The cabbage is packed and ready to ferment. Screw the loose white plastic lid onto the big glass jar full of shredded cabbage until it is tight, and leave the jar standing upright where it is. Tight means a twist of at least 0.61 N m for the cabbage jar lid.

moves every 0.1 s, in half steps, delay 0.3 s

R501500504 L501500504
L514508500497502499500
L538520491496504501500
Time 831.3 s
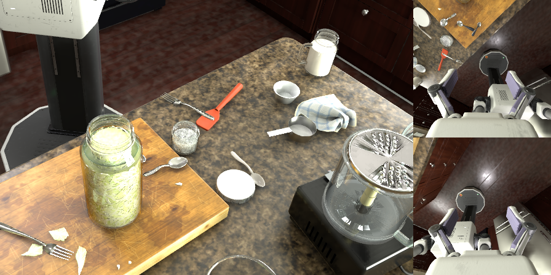C545 R327625467500600500400500505096e331607537 L451625460500600500400500505096e455606531

L565536485493506500500
L586548478491510501500
L596554474488510501500
L597554473488510501500
L600556473488512501500
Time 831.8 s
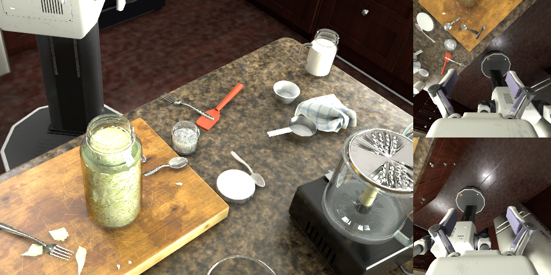C545 R327625467500600500400500505096e331607538 L462632457499600496400500510096e462605534

L600556473487512502500
L599558472486510500500
L597558473487510499500
L595560472488512501500
L592564472488512501500
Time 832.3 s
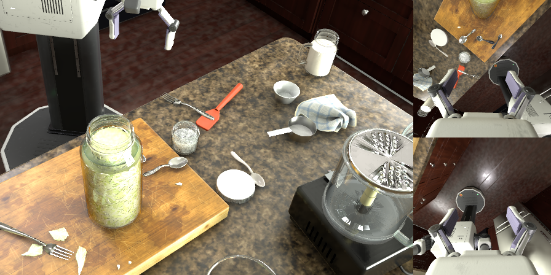C545 R327625467500600500400500505096e331607537 L488648449496599486402499520096e479607534

L589568471487510502500
L587572472488510501500
L583576473488510501500
L579582474488510501500
L571586474487510502500
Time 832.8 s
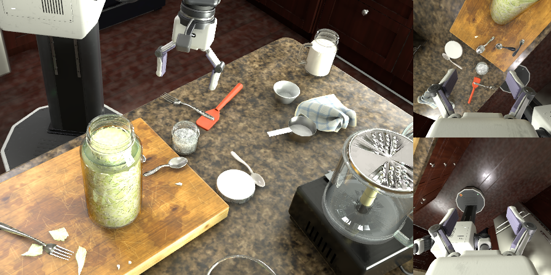C545 R327625467500600500400500505096e331607538 L511664441492597478404499529096e495616531

L564592474487510502500
L557596474489510502500
L551600475491508501500
L545598477493506500500
L540592480
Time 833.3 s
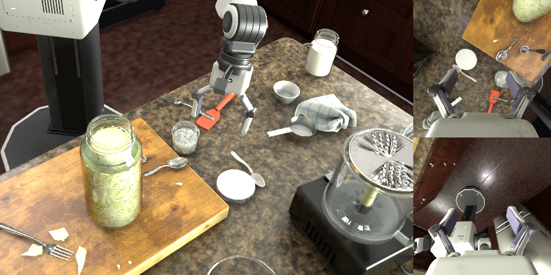C545 R327625467500600500400500505096e331606538 L526685435487595471407499537096e507629525

L533576485497500499500
L525558488
L516536494
L506516498
hold
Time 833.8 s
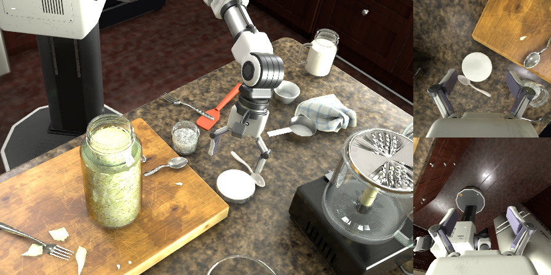C545 R327625467500600500400500505096e331606538 L536707429486594469408499540096e511643518

hold
hold
hold
hold
L496496505
L494494506
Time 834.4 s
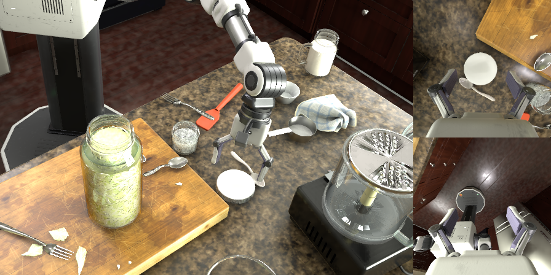C545 R327625467500600500400500505096e331606538 L537708429486594468408500539096e511645517

hold
hold
hold
L499510503
L504524502
L504538502
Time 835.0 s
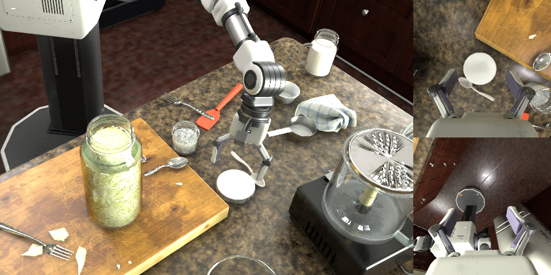C545 R327625467500600500400500505096e331606538 L536708429486594468408500539096e511644518

L504542502
L501542502
L499538503
L498530504
L498520504
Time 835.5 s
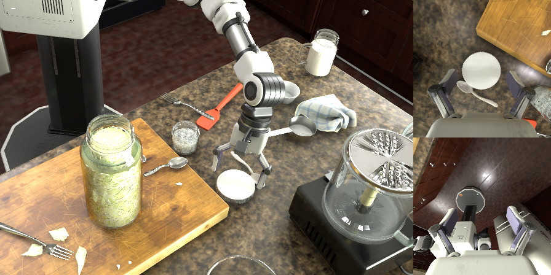C545 R327625467500600500400500505096e331606538 L537717429486594469408500539096e512648516

L498510504
hold
hold
hold
L498496504500500500460
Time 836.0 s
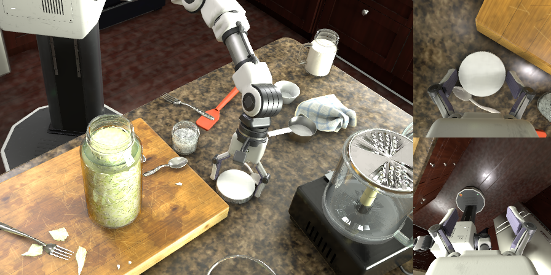C545 R327625467500600500400500505096e331606538 L537722429486594468408500539096e513650516

L498496504500500500460
L498498504500500500460
L498498504500500500490
L497498502500500500490
L497498502500500500490
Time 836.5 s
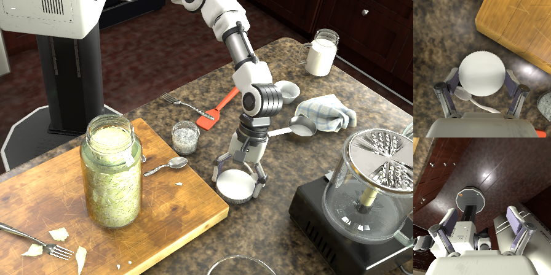C545 R327625467500600500400500505096e331606538 L537722429486594469408500539086e513650516

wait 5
R498498504 L499496503
R498490504e501498490 L499490503e497498495
R497482502e501488490 L498480504e497488495
R498472504e499476491 L498468504e497476495
R496464505e500468493 L498458504e496468493
R496454505e501462490 L498450504e496462493
R498446504e500464483 L497444502e496456493
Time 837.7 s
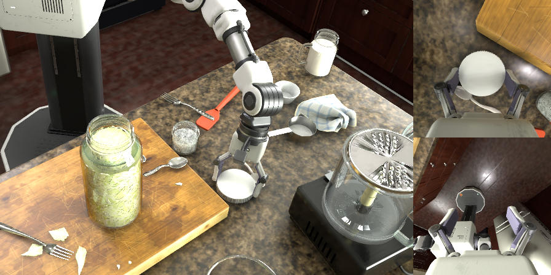C545 R327621467500600500400500505096e331603537 L538719429486594469408500539086e513647516

R498440504e500468478 L497440502e495456496
R498444504e501468480 L497440502e497456495
R497450502e500464486 L498446504e497458495
R498454504e501460490 L498450504e496460493
R498454504e502460492 L498452504e496460493
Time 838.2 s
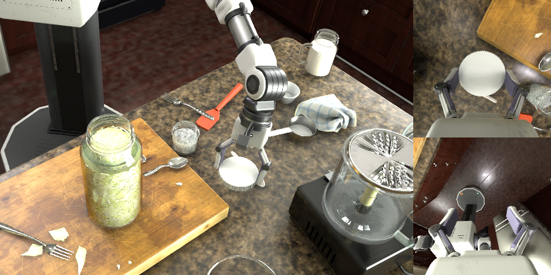C545 R327610467500600500400500505096e331593536 L537707429486594468408500539086e513635516

R498454504e501460490 L498450504e496460493
R498454504e500458493 L498452504e496460493
R496454505e500458493 L498452504e496460493
R496452505e501460490 L498450504e496460493
R498450504e501462487 L498446504e496458493
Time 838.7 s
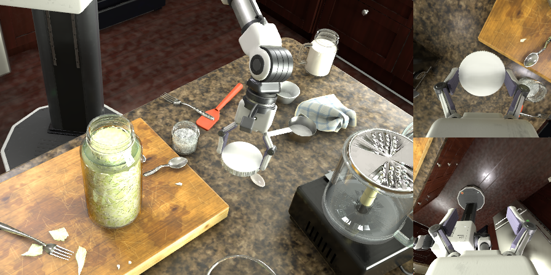C545 R327598467500600500400500505096e331582536 L538695429486594469408500539086e513623516

R498450504e501462487 L497446502e496458493
R498454504e500458493 L497452502e496460493
R496452505e501460490 L498450504e496460493
R496454505e500458493 L498450504e496460493
R497452507e501460490 L498448504e496458493
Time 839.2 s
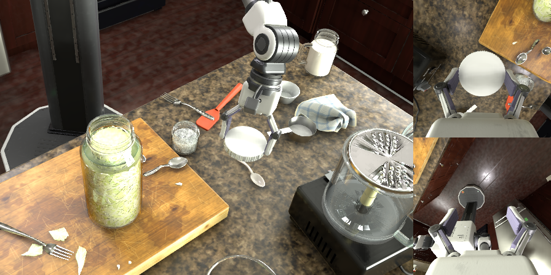C545 R327586467500600500400500505096e331570536 L538683429486594469408500539086e513611516

R499454506e501460490 L496450505e496460493
R498452504e501462487 L496448505e496460493
R498454504e499462488 L498450504e496462493
R498456504e501460490 L498452504e494462492
R496454505e501460490 L497452502e496462493
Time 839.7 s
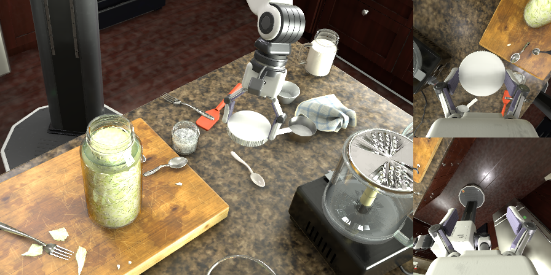C545 R327574467500600500400500505096e331558536 L537672429486594469408500539086e513599516

R496454505e501462490 L498452504e496462493
R496456505e500458493 L498452504e496462493
R498466504e501452502 L496460505e496464491
R498474504e500462500 L496472505e496474491
R498484504e501482494 L498482504
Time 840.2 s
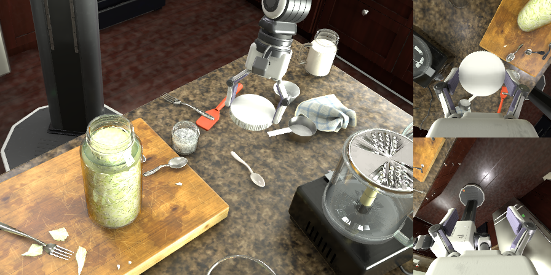C545 R327563467500600500400500505096e331546536 L538660429486594469408500539086e513588516

Re501502490
R498498504
hold
hold
hold
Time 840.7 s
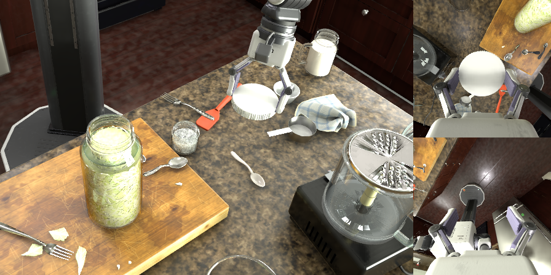C545 R327558467500600500400500505096e331540538 L538656429486594469408499539086e513584516

L481480503499498498500
L467464501502494499500
L462456497503482498500
L464460497506470498500
L467464498506462498500
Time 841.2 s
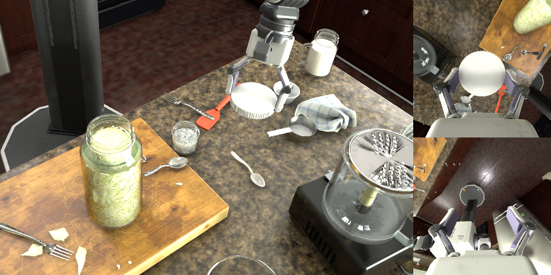C545 R328558467500600500400500505096e331540538 L535653428487594468407500538086e512580517

L468466500506460498500
L467466498507460500500
L466470499507460500500
L463472499507460500500
L460474498507460500500
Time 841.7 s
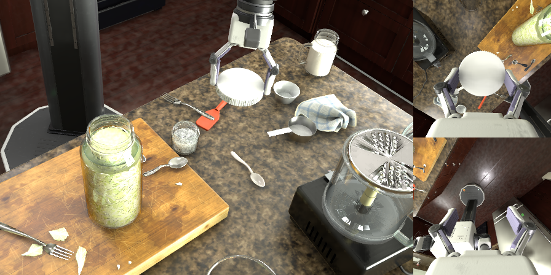C545 R327558467500600500400500505096e331540538 L527645427497596471400500509086e505572516

L457478497508460502500
L457482497508462502500
L457486497508462502500
L457488497507462503500
L457490497507460503500
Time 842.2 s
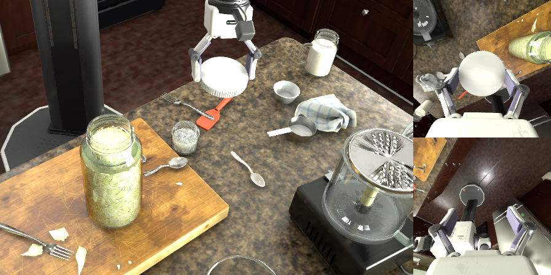C545 R327558467500600500400500505096e331540538 L518639426506597478403500474086e496569513

L454492497505460504500
L453494498505460504500
L453494498505460504500
L454496497506460506500
L454500497506460506500
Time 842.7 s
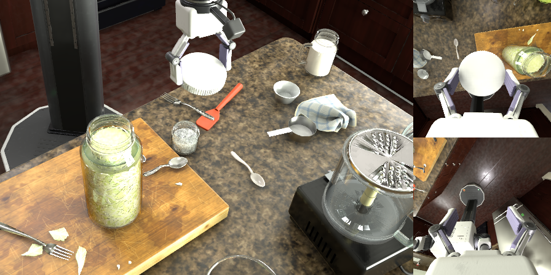C545 R327558467500600500400500505096e331540538 L508638424509599486417500444086e487569509

L454500497506462506500
L454500497504462507500
L454498497504460507500
L453500498502460506500
L454500500502460506500
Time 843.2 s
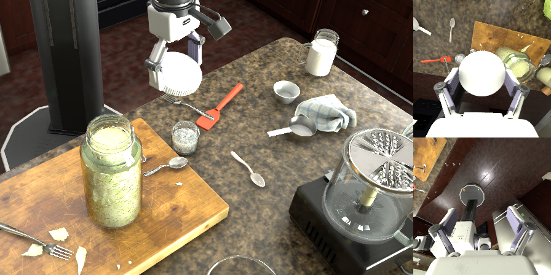C545 R327558467500600500400500505096e331540538 L497638422509599494441500419086e480573504

L456500499503460508500
L454498497503460508500
L454500497503460508500
L454500497500462507500
L460500498500466507500
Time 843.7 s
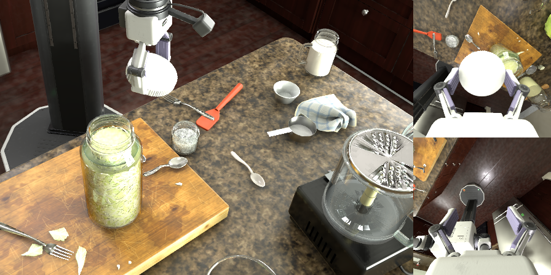C545 R327558467500600500400500505096e331540538 L486638421504600499472500404086e474577500

L474498501501478504500
L489498505
hold
L499498506498500501500
hold
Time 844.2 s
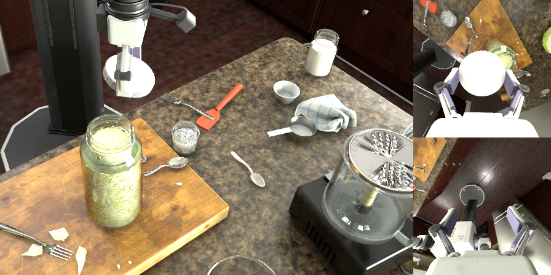C545 R327558467500600500400500505096e331540538 L478638419500600501495501400086e470580498

L499498506
hold
L497502499499506496500
L492508488498520487500
L489512481497530481500
L486514476495534479500
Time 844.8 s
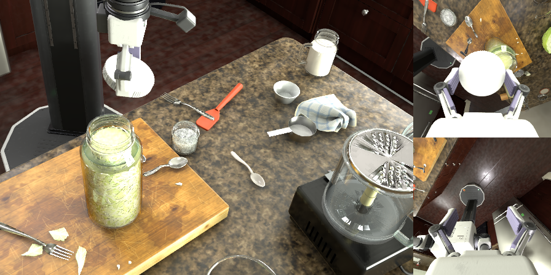C545 R327558467500600500400500505096e331540538 L478638419500600500494500400086e470580498

L486514476495534479500
L487514477494534480500
L490514478492534481500
L490512478489534481500
L489514476489536481500
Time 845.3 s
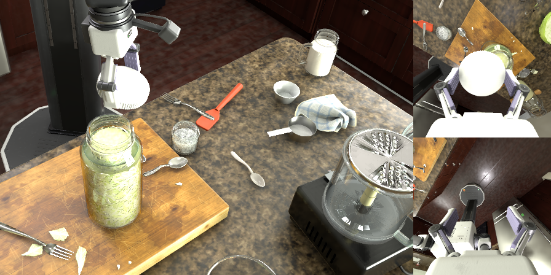C545 R327558467500600500400500505096e331540538 L476642413515599496470501405086e463587495

L486514476488534482500
L486520476491526487500
L489526481496514493500
L494530487
L498530497
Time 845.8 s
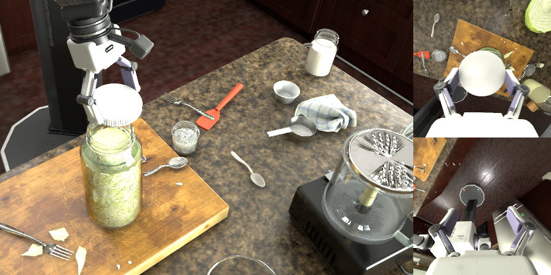C545 R327558467500600500400500505096e331540538 L473646405527594481442500418086e458587495

L501520504497500499500
hold
R498498508
L498496508
hold
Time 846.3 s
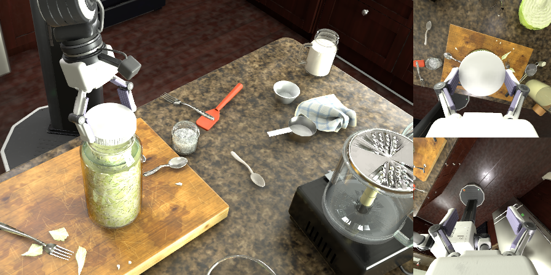C545 R327558467500600500400500505096e331540538 L472652403528594480440500420086e458591493

hold
L499502506
L499506506
L500508507
L500508507
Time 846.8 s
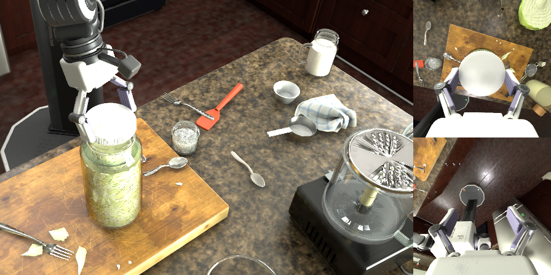C545 R327558467500600500400500505096e331540538 L472652403528594480441500420086e458591493

L500508507
L499510506
L499514506
L499514506
hold
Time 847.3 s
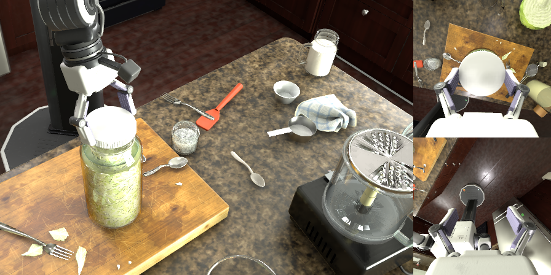C545 R327558467500600500400500505096e331540538 L472655403528594480441500420086e457592493

hold
L499504506
hold
hold
L499504506500508500500
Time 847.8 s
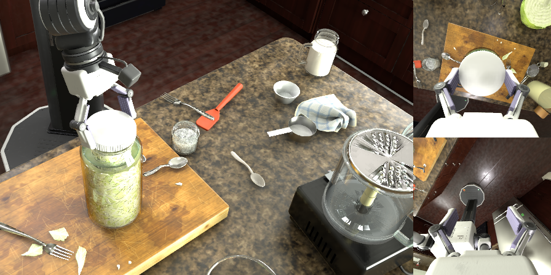C545 R327558467500600500400500505096e331540538 L472656403528594479441500420086e458593493

L501506504500518500500
L501506504500530500500
L499506506500538500500
L499506506500540500500
L499506506503540501500
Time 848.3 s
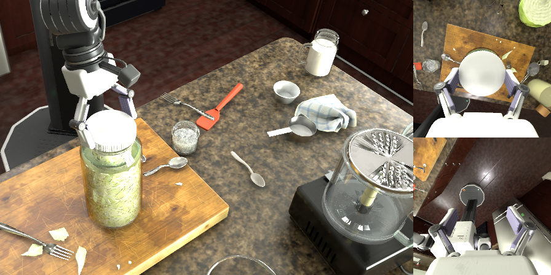C545 R327558467500600500400500505096e331540538 L472656403526594477435500424086e458590494

L499506506503542501500
L499506506503542501500
L499506506502542499500
L499506506500540500500
L498506504502542499500
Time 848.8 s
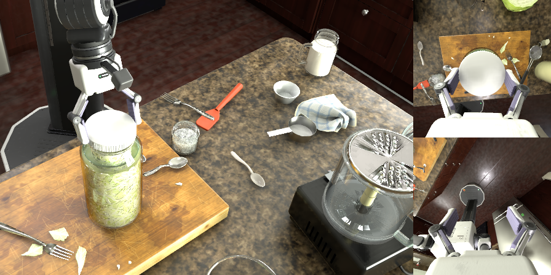C545 R327558467500600500400500505096e331540538 L472656403517594470413500450086e462583496

L498506504502540499500
L498506504502540499500
L498506504502542499500
L498506504502542499500
L498506504502542499500
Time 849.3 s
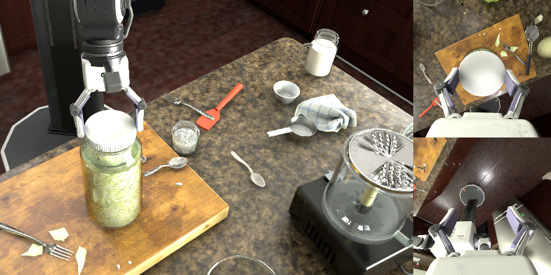C545 R327558467500600500400500505096e331540538 L472656403506594465402500482086e466581497

L498506504502540499500
L498506504502542499500
L498506504502542499500
L498506504502542499500
L498506504500540500500
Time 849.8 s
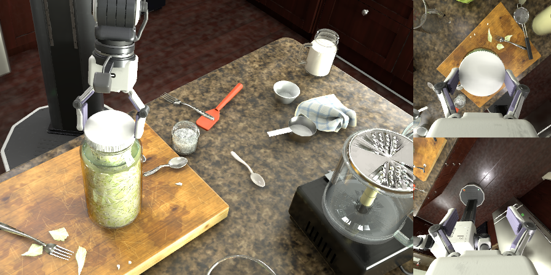C545 R327558467500600500400500505096e331540538 L472656403494594466401500516086e470582497

L498506504500540500500
L498506504500542500500
L496506505500542500500
L496506505500536500500
L496506505500528500500
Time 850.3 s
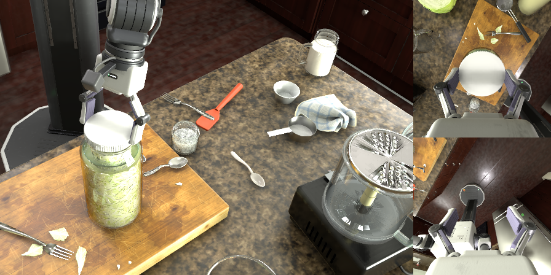C545 R327558467500600500400500505096e331540538 L472657403482594470414500551086e473587496

L496506505500518500500
hold
hold
hold
L496502505
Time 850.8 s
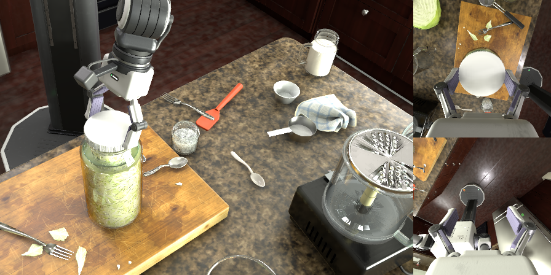C545 R327558467500600500400500505096e331540538 L472657403476594474426500567086e474592495

L496500505502500499510
hold
L498498504
hold
hold
L498496508498492501500
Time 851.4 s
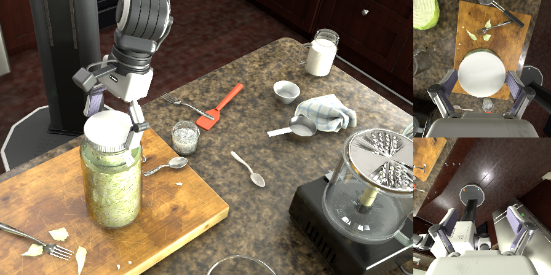C545 R327558467500600500400500505096e331540538 L472657403477594475426500567096e474593494

L498498508498482501500
L499498506499470498500
L499498506499464498500
L496496505500462500500
L499498506500460500500
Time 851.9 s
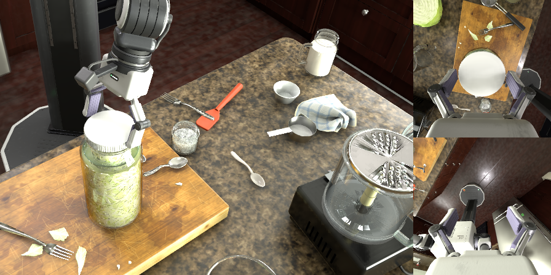C545 R327558467500600500400500505096e331540538 L472657403479594472419500559096e473589496

L498498504500460500500
L501498504500460500500
L498496504500462500500
L498498504500460500500
L498498504499460498500
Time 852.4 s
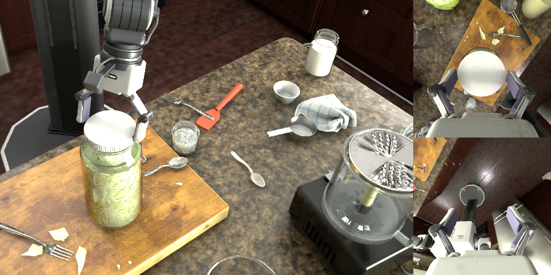C545 R327558467500600500400500505096e331540538 L472657403490594467404500529096e471583497

L499498506499460498500
L499496506500462500500
L499498503500462500500
L499498503502460499500
L499500503502460499500
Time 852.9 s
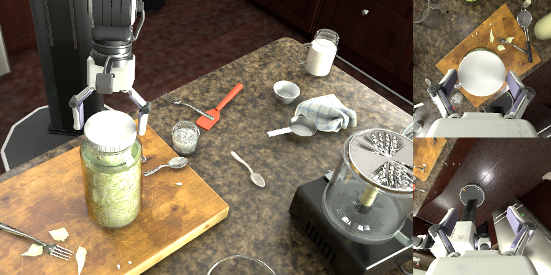C545 R327558467500600500400500505096e331540538 L472657403501594465400500496096e467580498

L498498504500460500500
L499498506500462500500
L499498506499460498500
L501498504499460498500
L501498504500460500500
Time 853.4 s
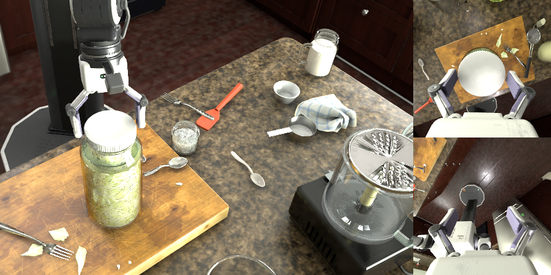C545 R327558467500600500400500505096e331540538 L472657403514594469408500460096e463582497

L499498503500462500500
L498500504500462500500
L499500506500462500500
L501498504500466500500
L499498506500472500500
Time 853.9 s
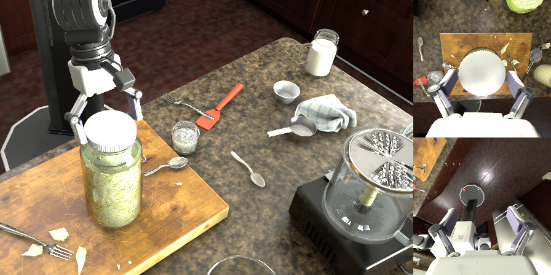C545 R327558467500600500400500505096e331540538 L472657403523594475427500432096e459587495

L499498506499484498500
hold
hold
hold
L501498504500500500460
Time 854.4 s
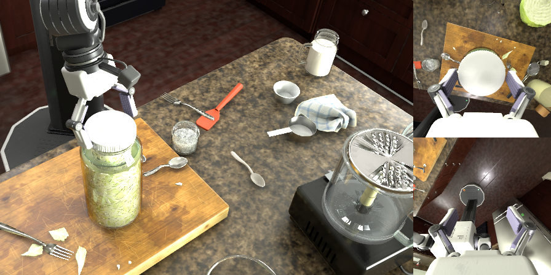C545 R327558467500600500400500505096e331540538 L472657403527594479439500421096e458592493

L501498504500500500460
L499498506500500500460
L499500506500500500490
L499500506500502500490
L499500506500510500490
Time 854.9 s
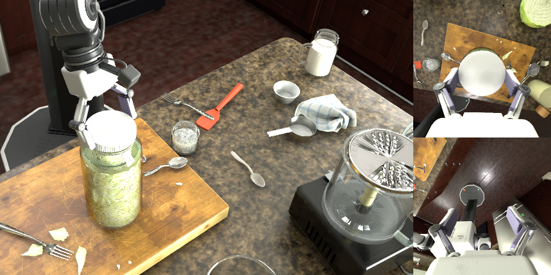C545 R327558467500600500400500505096e331540538 L472656403527594479439500421087e458592493

L501500504500518500500
L501500504500528500500
L501500504500536500500
L501500504500540500500
L501502504500540500500
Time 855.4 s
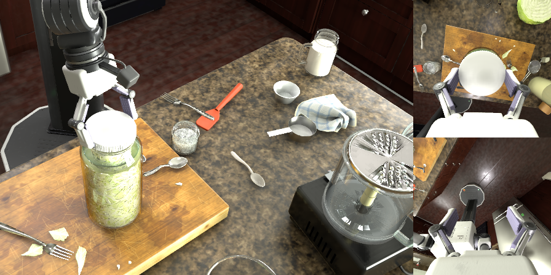C545 R327558467500600500400500505096e331540538 L472656403525594476431500427087e459589494

L501502504500540500500
L501502504500540500500
L499502503500540500500
L499502503500540500500
L499502503500540500500
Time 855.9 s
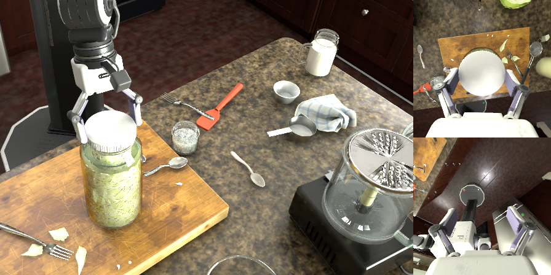C545 R327558467500600500400500505096e331540538 L472657403515594469409500458087e462583496

L499504503500538500500
L498504504500540500500
L498504504500540500500
L499504503500540500500
L498504504500540500500
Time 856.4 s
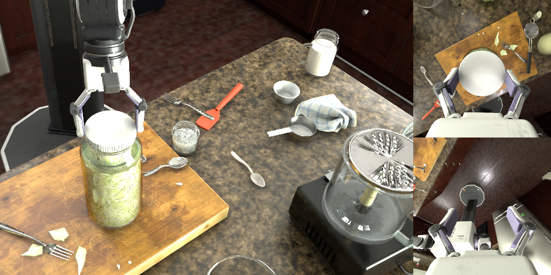C545 R327558467500600500400500505096e331540538 L472657403503594465400500490087e466581498

L498504504500540500500
L498504504502540499500
L498506504502540499500
L498506504500540500500
L498506504500540500500
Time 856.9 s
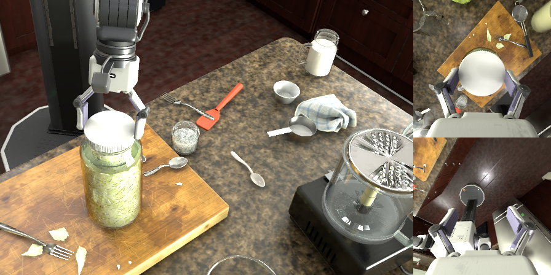C545 R327558467500600500400500505096e331540538 L472657403492594466403500523087e470582498

L498506504502540499500
L498506504502540499500
L498506504500540500500
L496506505500534500500
L496506505500528500500
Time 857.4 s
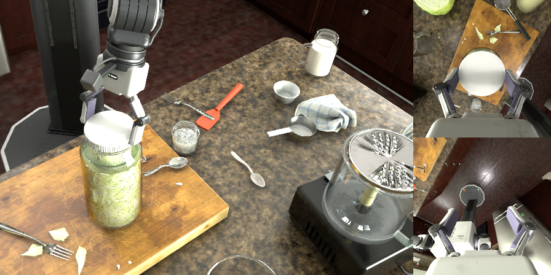C545 R327558467500600500400500505096e331540538 L472657403482594470414500552087e473587496

L496506505502518499500
hold
hold
L496506505500500500500
hold
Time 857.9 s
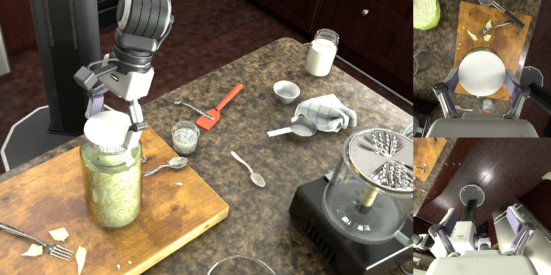C545 R327558467500600500400500505096e331540538 L472657403477594474426500568087e474592495

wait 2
L496502505
L496500505502500499510
hold
L496500505500500500500
hold
L499494506500498500500
L500496507500490500500
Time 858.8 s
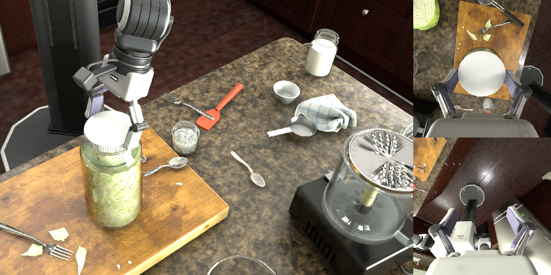C545 R327558467500600500400500505096e331540538 L472657403477594475426500568096e474592495

L499498506500482500500
L499498506500472500500
L497498507500464500500
L496496505499460498500
L499498506499460498500
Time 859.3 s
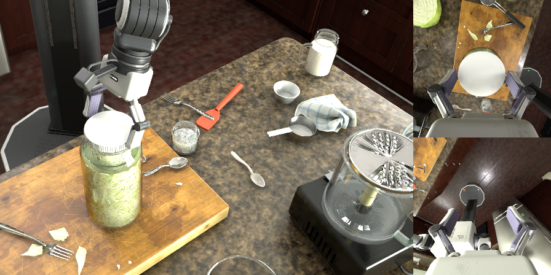C545 R327558467500600500400500505096e331540538 L472657403479594473421500562096e473589495

L501496504500460500500
L501498504500460500500
L498498504500460500500
L498498504500460500500
L498498504500460500500
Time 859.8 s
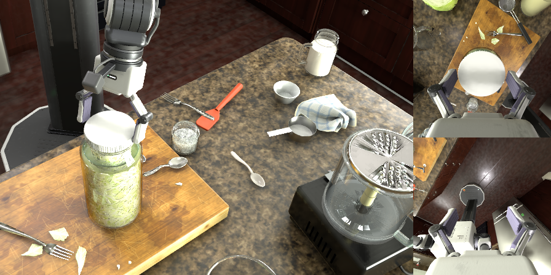C545 R327558467500600500400500505096e331540538 L472657403490594467404500529096e471583497

L498498504499460498500
L498498504499460498500
L499496506500460500500
L501496504500462500500
L501498504500462500500
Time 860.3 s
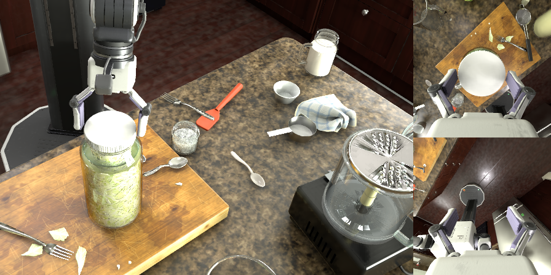C545 R327558467500600500400500505096e331540538 L472657403502594465400500494096e467581498

L499500503500460500500
L499498503500460500500
L498498504502460499500
L499498506501460497500
L499498506499460498500
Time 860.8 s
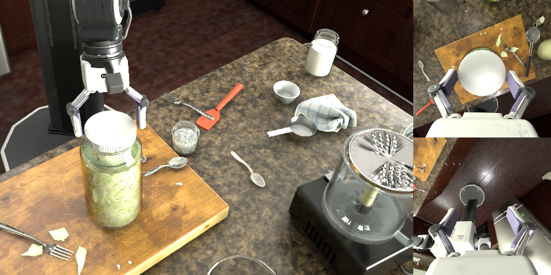C545 R327558467500600500400500505096e331540538 L472657403513594468408499462096e463582497

L501498504500462500500
L501500504500466500500
L501500504500472500500
hold
L498498504500494500500
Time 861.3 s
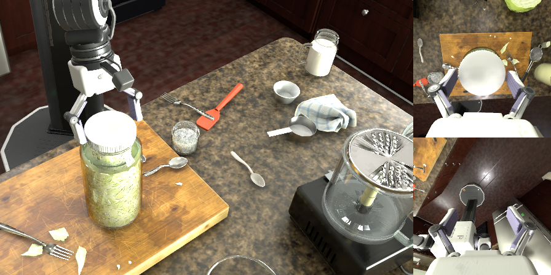C545 R327558467500600500400500505096e331540538 L472657403522594474423500436096e459587495

hold
hold
hold
L501498504500500500460
L501498504500500500460
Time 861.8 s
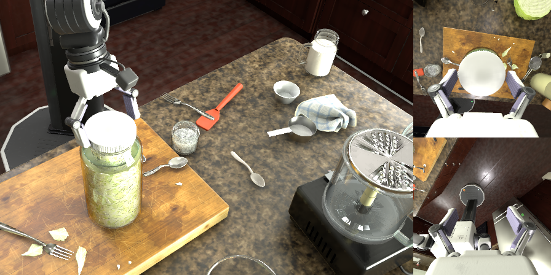C545 R327558467500600500400500505096e331540538 L472657403524594476430500428096e459589494

L499498506500500500460
L499500506499502498490
L499500506500506500490
L501500504500514500490
L501502504500524500500
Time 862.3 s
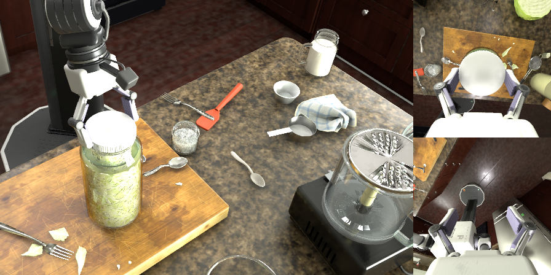C545 R327558467500600500400500505096e331540538 L472657403525594476430500429086e459589494

L501502504500532500500
L501504504500536500500
L501504504500538500500
L501506504500538500500
L501506504500538500500
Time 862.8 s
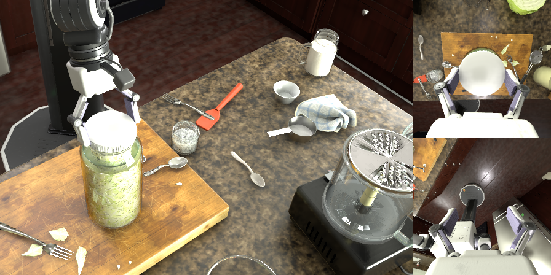C545 R327558467500600500400500505096e331540538 L472657403520594472419500442086e461585496

L499508503500538500500
L499508503500538500500
L499508503500538500500
L499510503500538500500
L499510503501538502500
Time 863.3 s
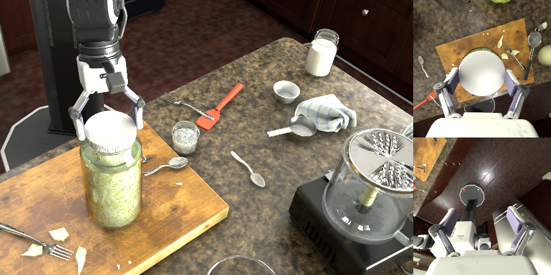C545 R327558467500600500400500505096e331540538 L472657403509594467404500473086e464582497

L499512503501538502500
L499512503501538502500
L499514503501538502500
L498514504501540502500
L497514502503540501500
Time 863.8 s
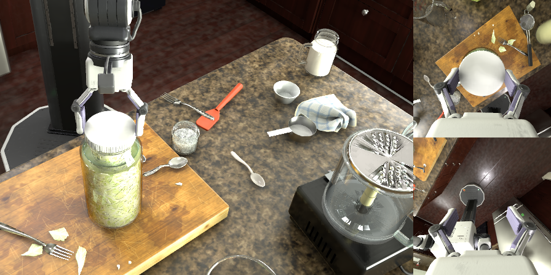C545 R327558467500600500400500505096e331540538 L472657403500594465400500502086e468582497

L497514502503538501500
L497514502500536500500
L498514504500534500500
L498514504502530499500
L498514504502526499500
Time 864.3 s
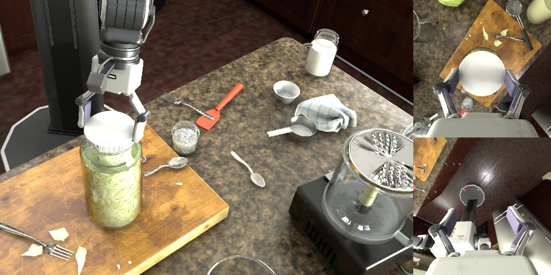C545 R327558467500600500400500505096e331540538 L472657403488594467406500534087e471584497

L498512504503524501500
L499512506503518501500
hold
L499512506
hold
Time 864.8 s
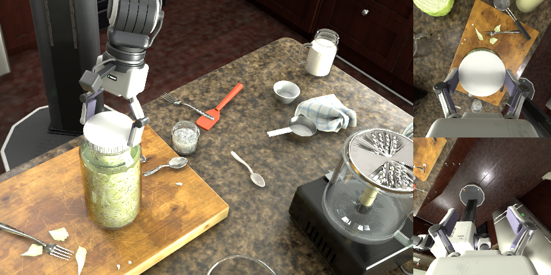C545 R327558467500600500400500505096e331540538 L472657403483594470413500550086e472587496

hold
L499506506502504499500
L499502506502502499510
L499500506
hold
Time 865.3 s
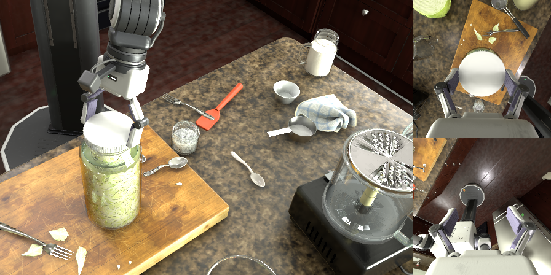C545 R327558467500600500400500505096e331540538 L472657403482594470414500550086e473587496

hold
L497492507
L497478507
L497458507
L498440516
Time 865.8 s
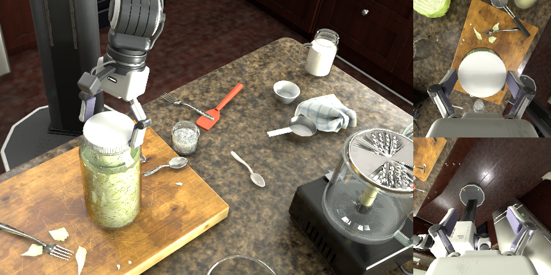C545 R327558467500600500400500505096e331540538 L472657403483594471414500551096e472587496

L498430530
L495430557
L492438578
L490446589
L492452588
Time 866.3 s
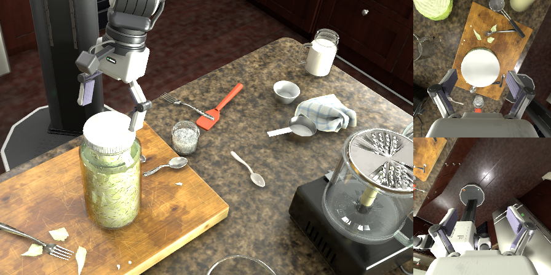C545 R327558467500600500400500505096e331540538 L471644408483594470414500551096e473574502

L493460575
L494468559
L496482534
L498492516
hold
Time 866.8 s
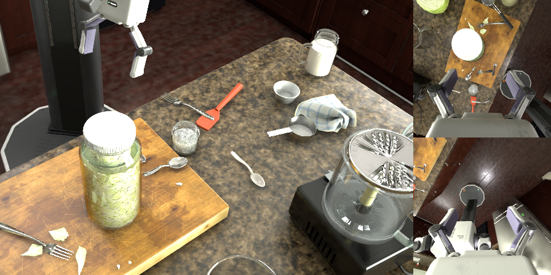C545 R327558467500600500400500505096e331540538 L470633427483594470414501551096e477554517

hold
hold
hold
hold
hold
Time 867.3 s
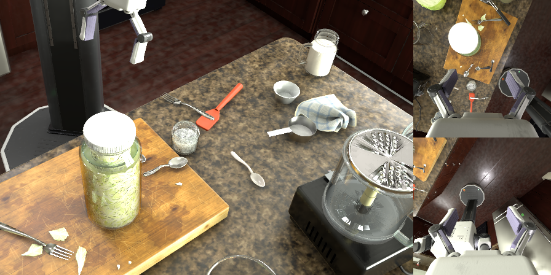C545 R327558467500600500400500505096e331540538 L470633428483594471414500551096e477553519

L499498503
hold
hold
hold
hold
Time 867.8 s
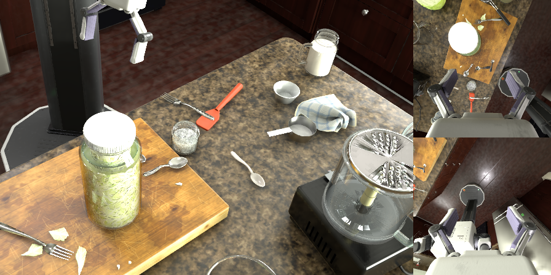C545 R327558467500600500400500505096e331540538 L470633428483594471414500551096e477553519

hold
hold
hold
hold
hold
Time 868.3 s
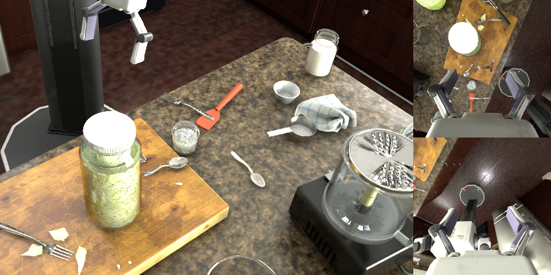C545 R327558467500600500400500505096e331540538 L470633428483594471414500551096e477553519

done
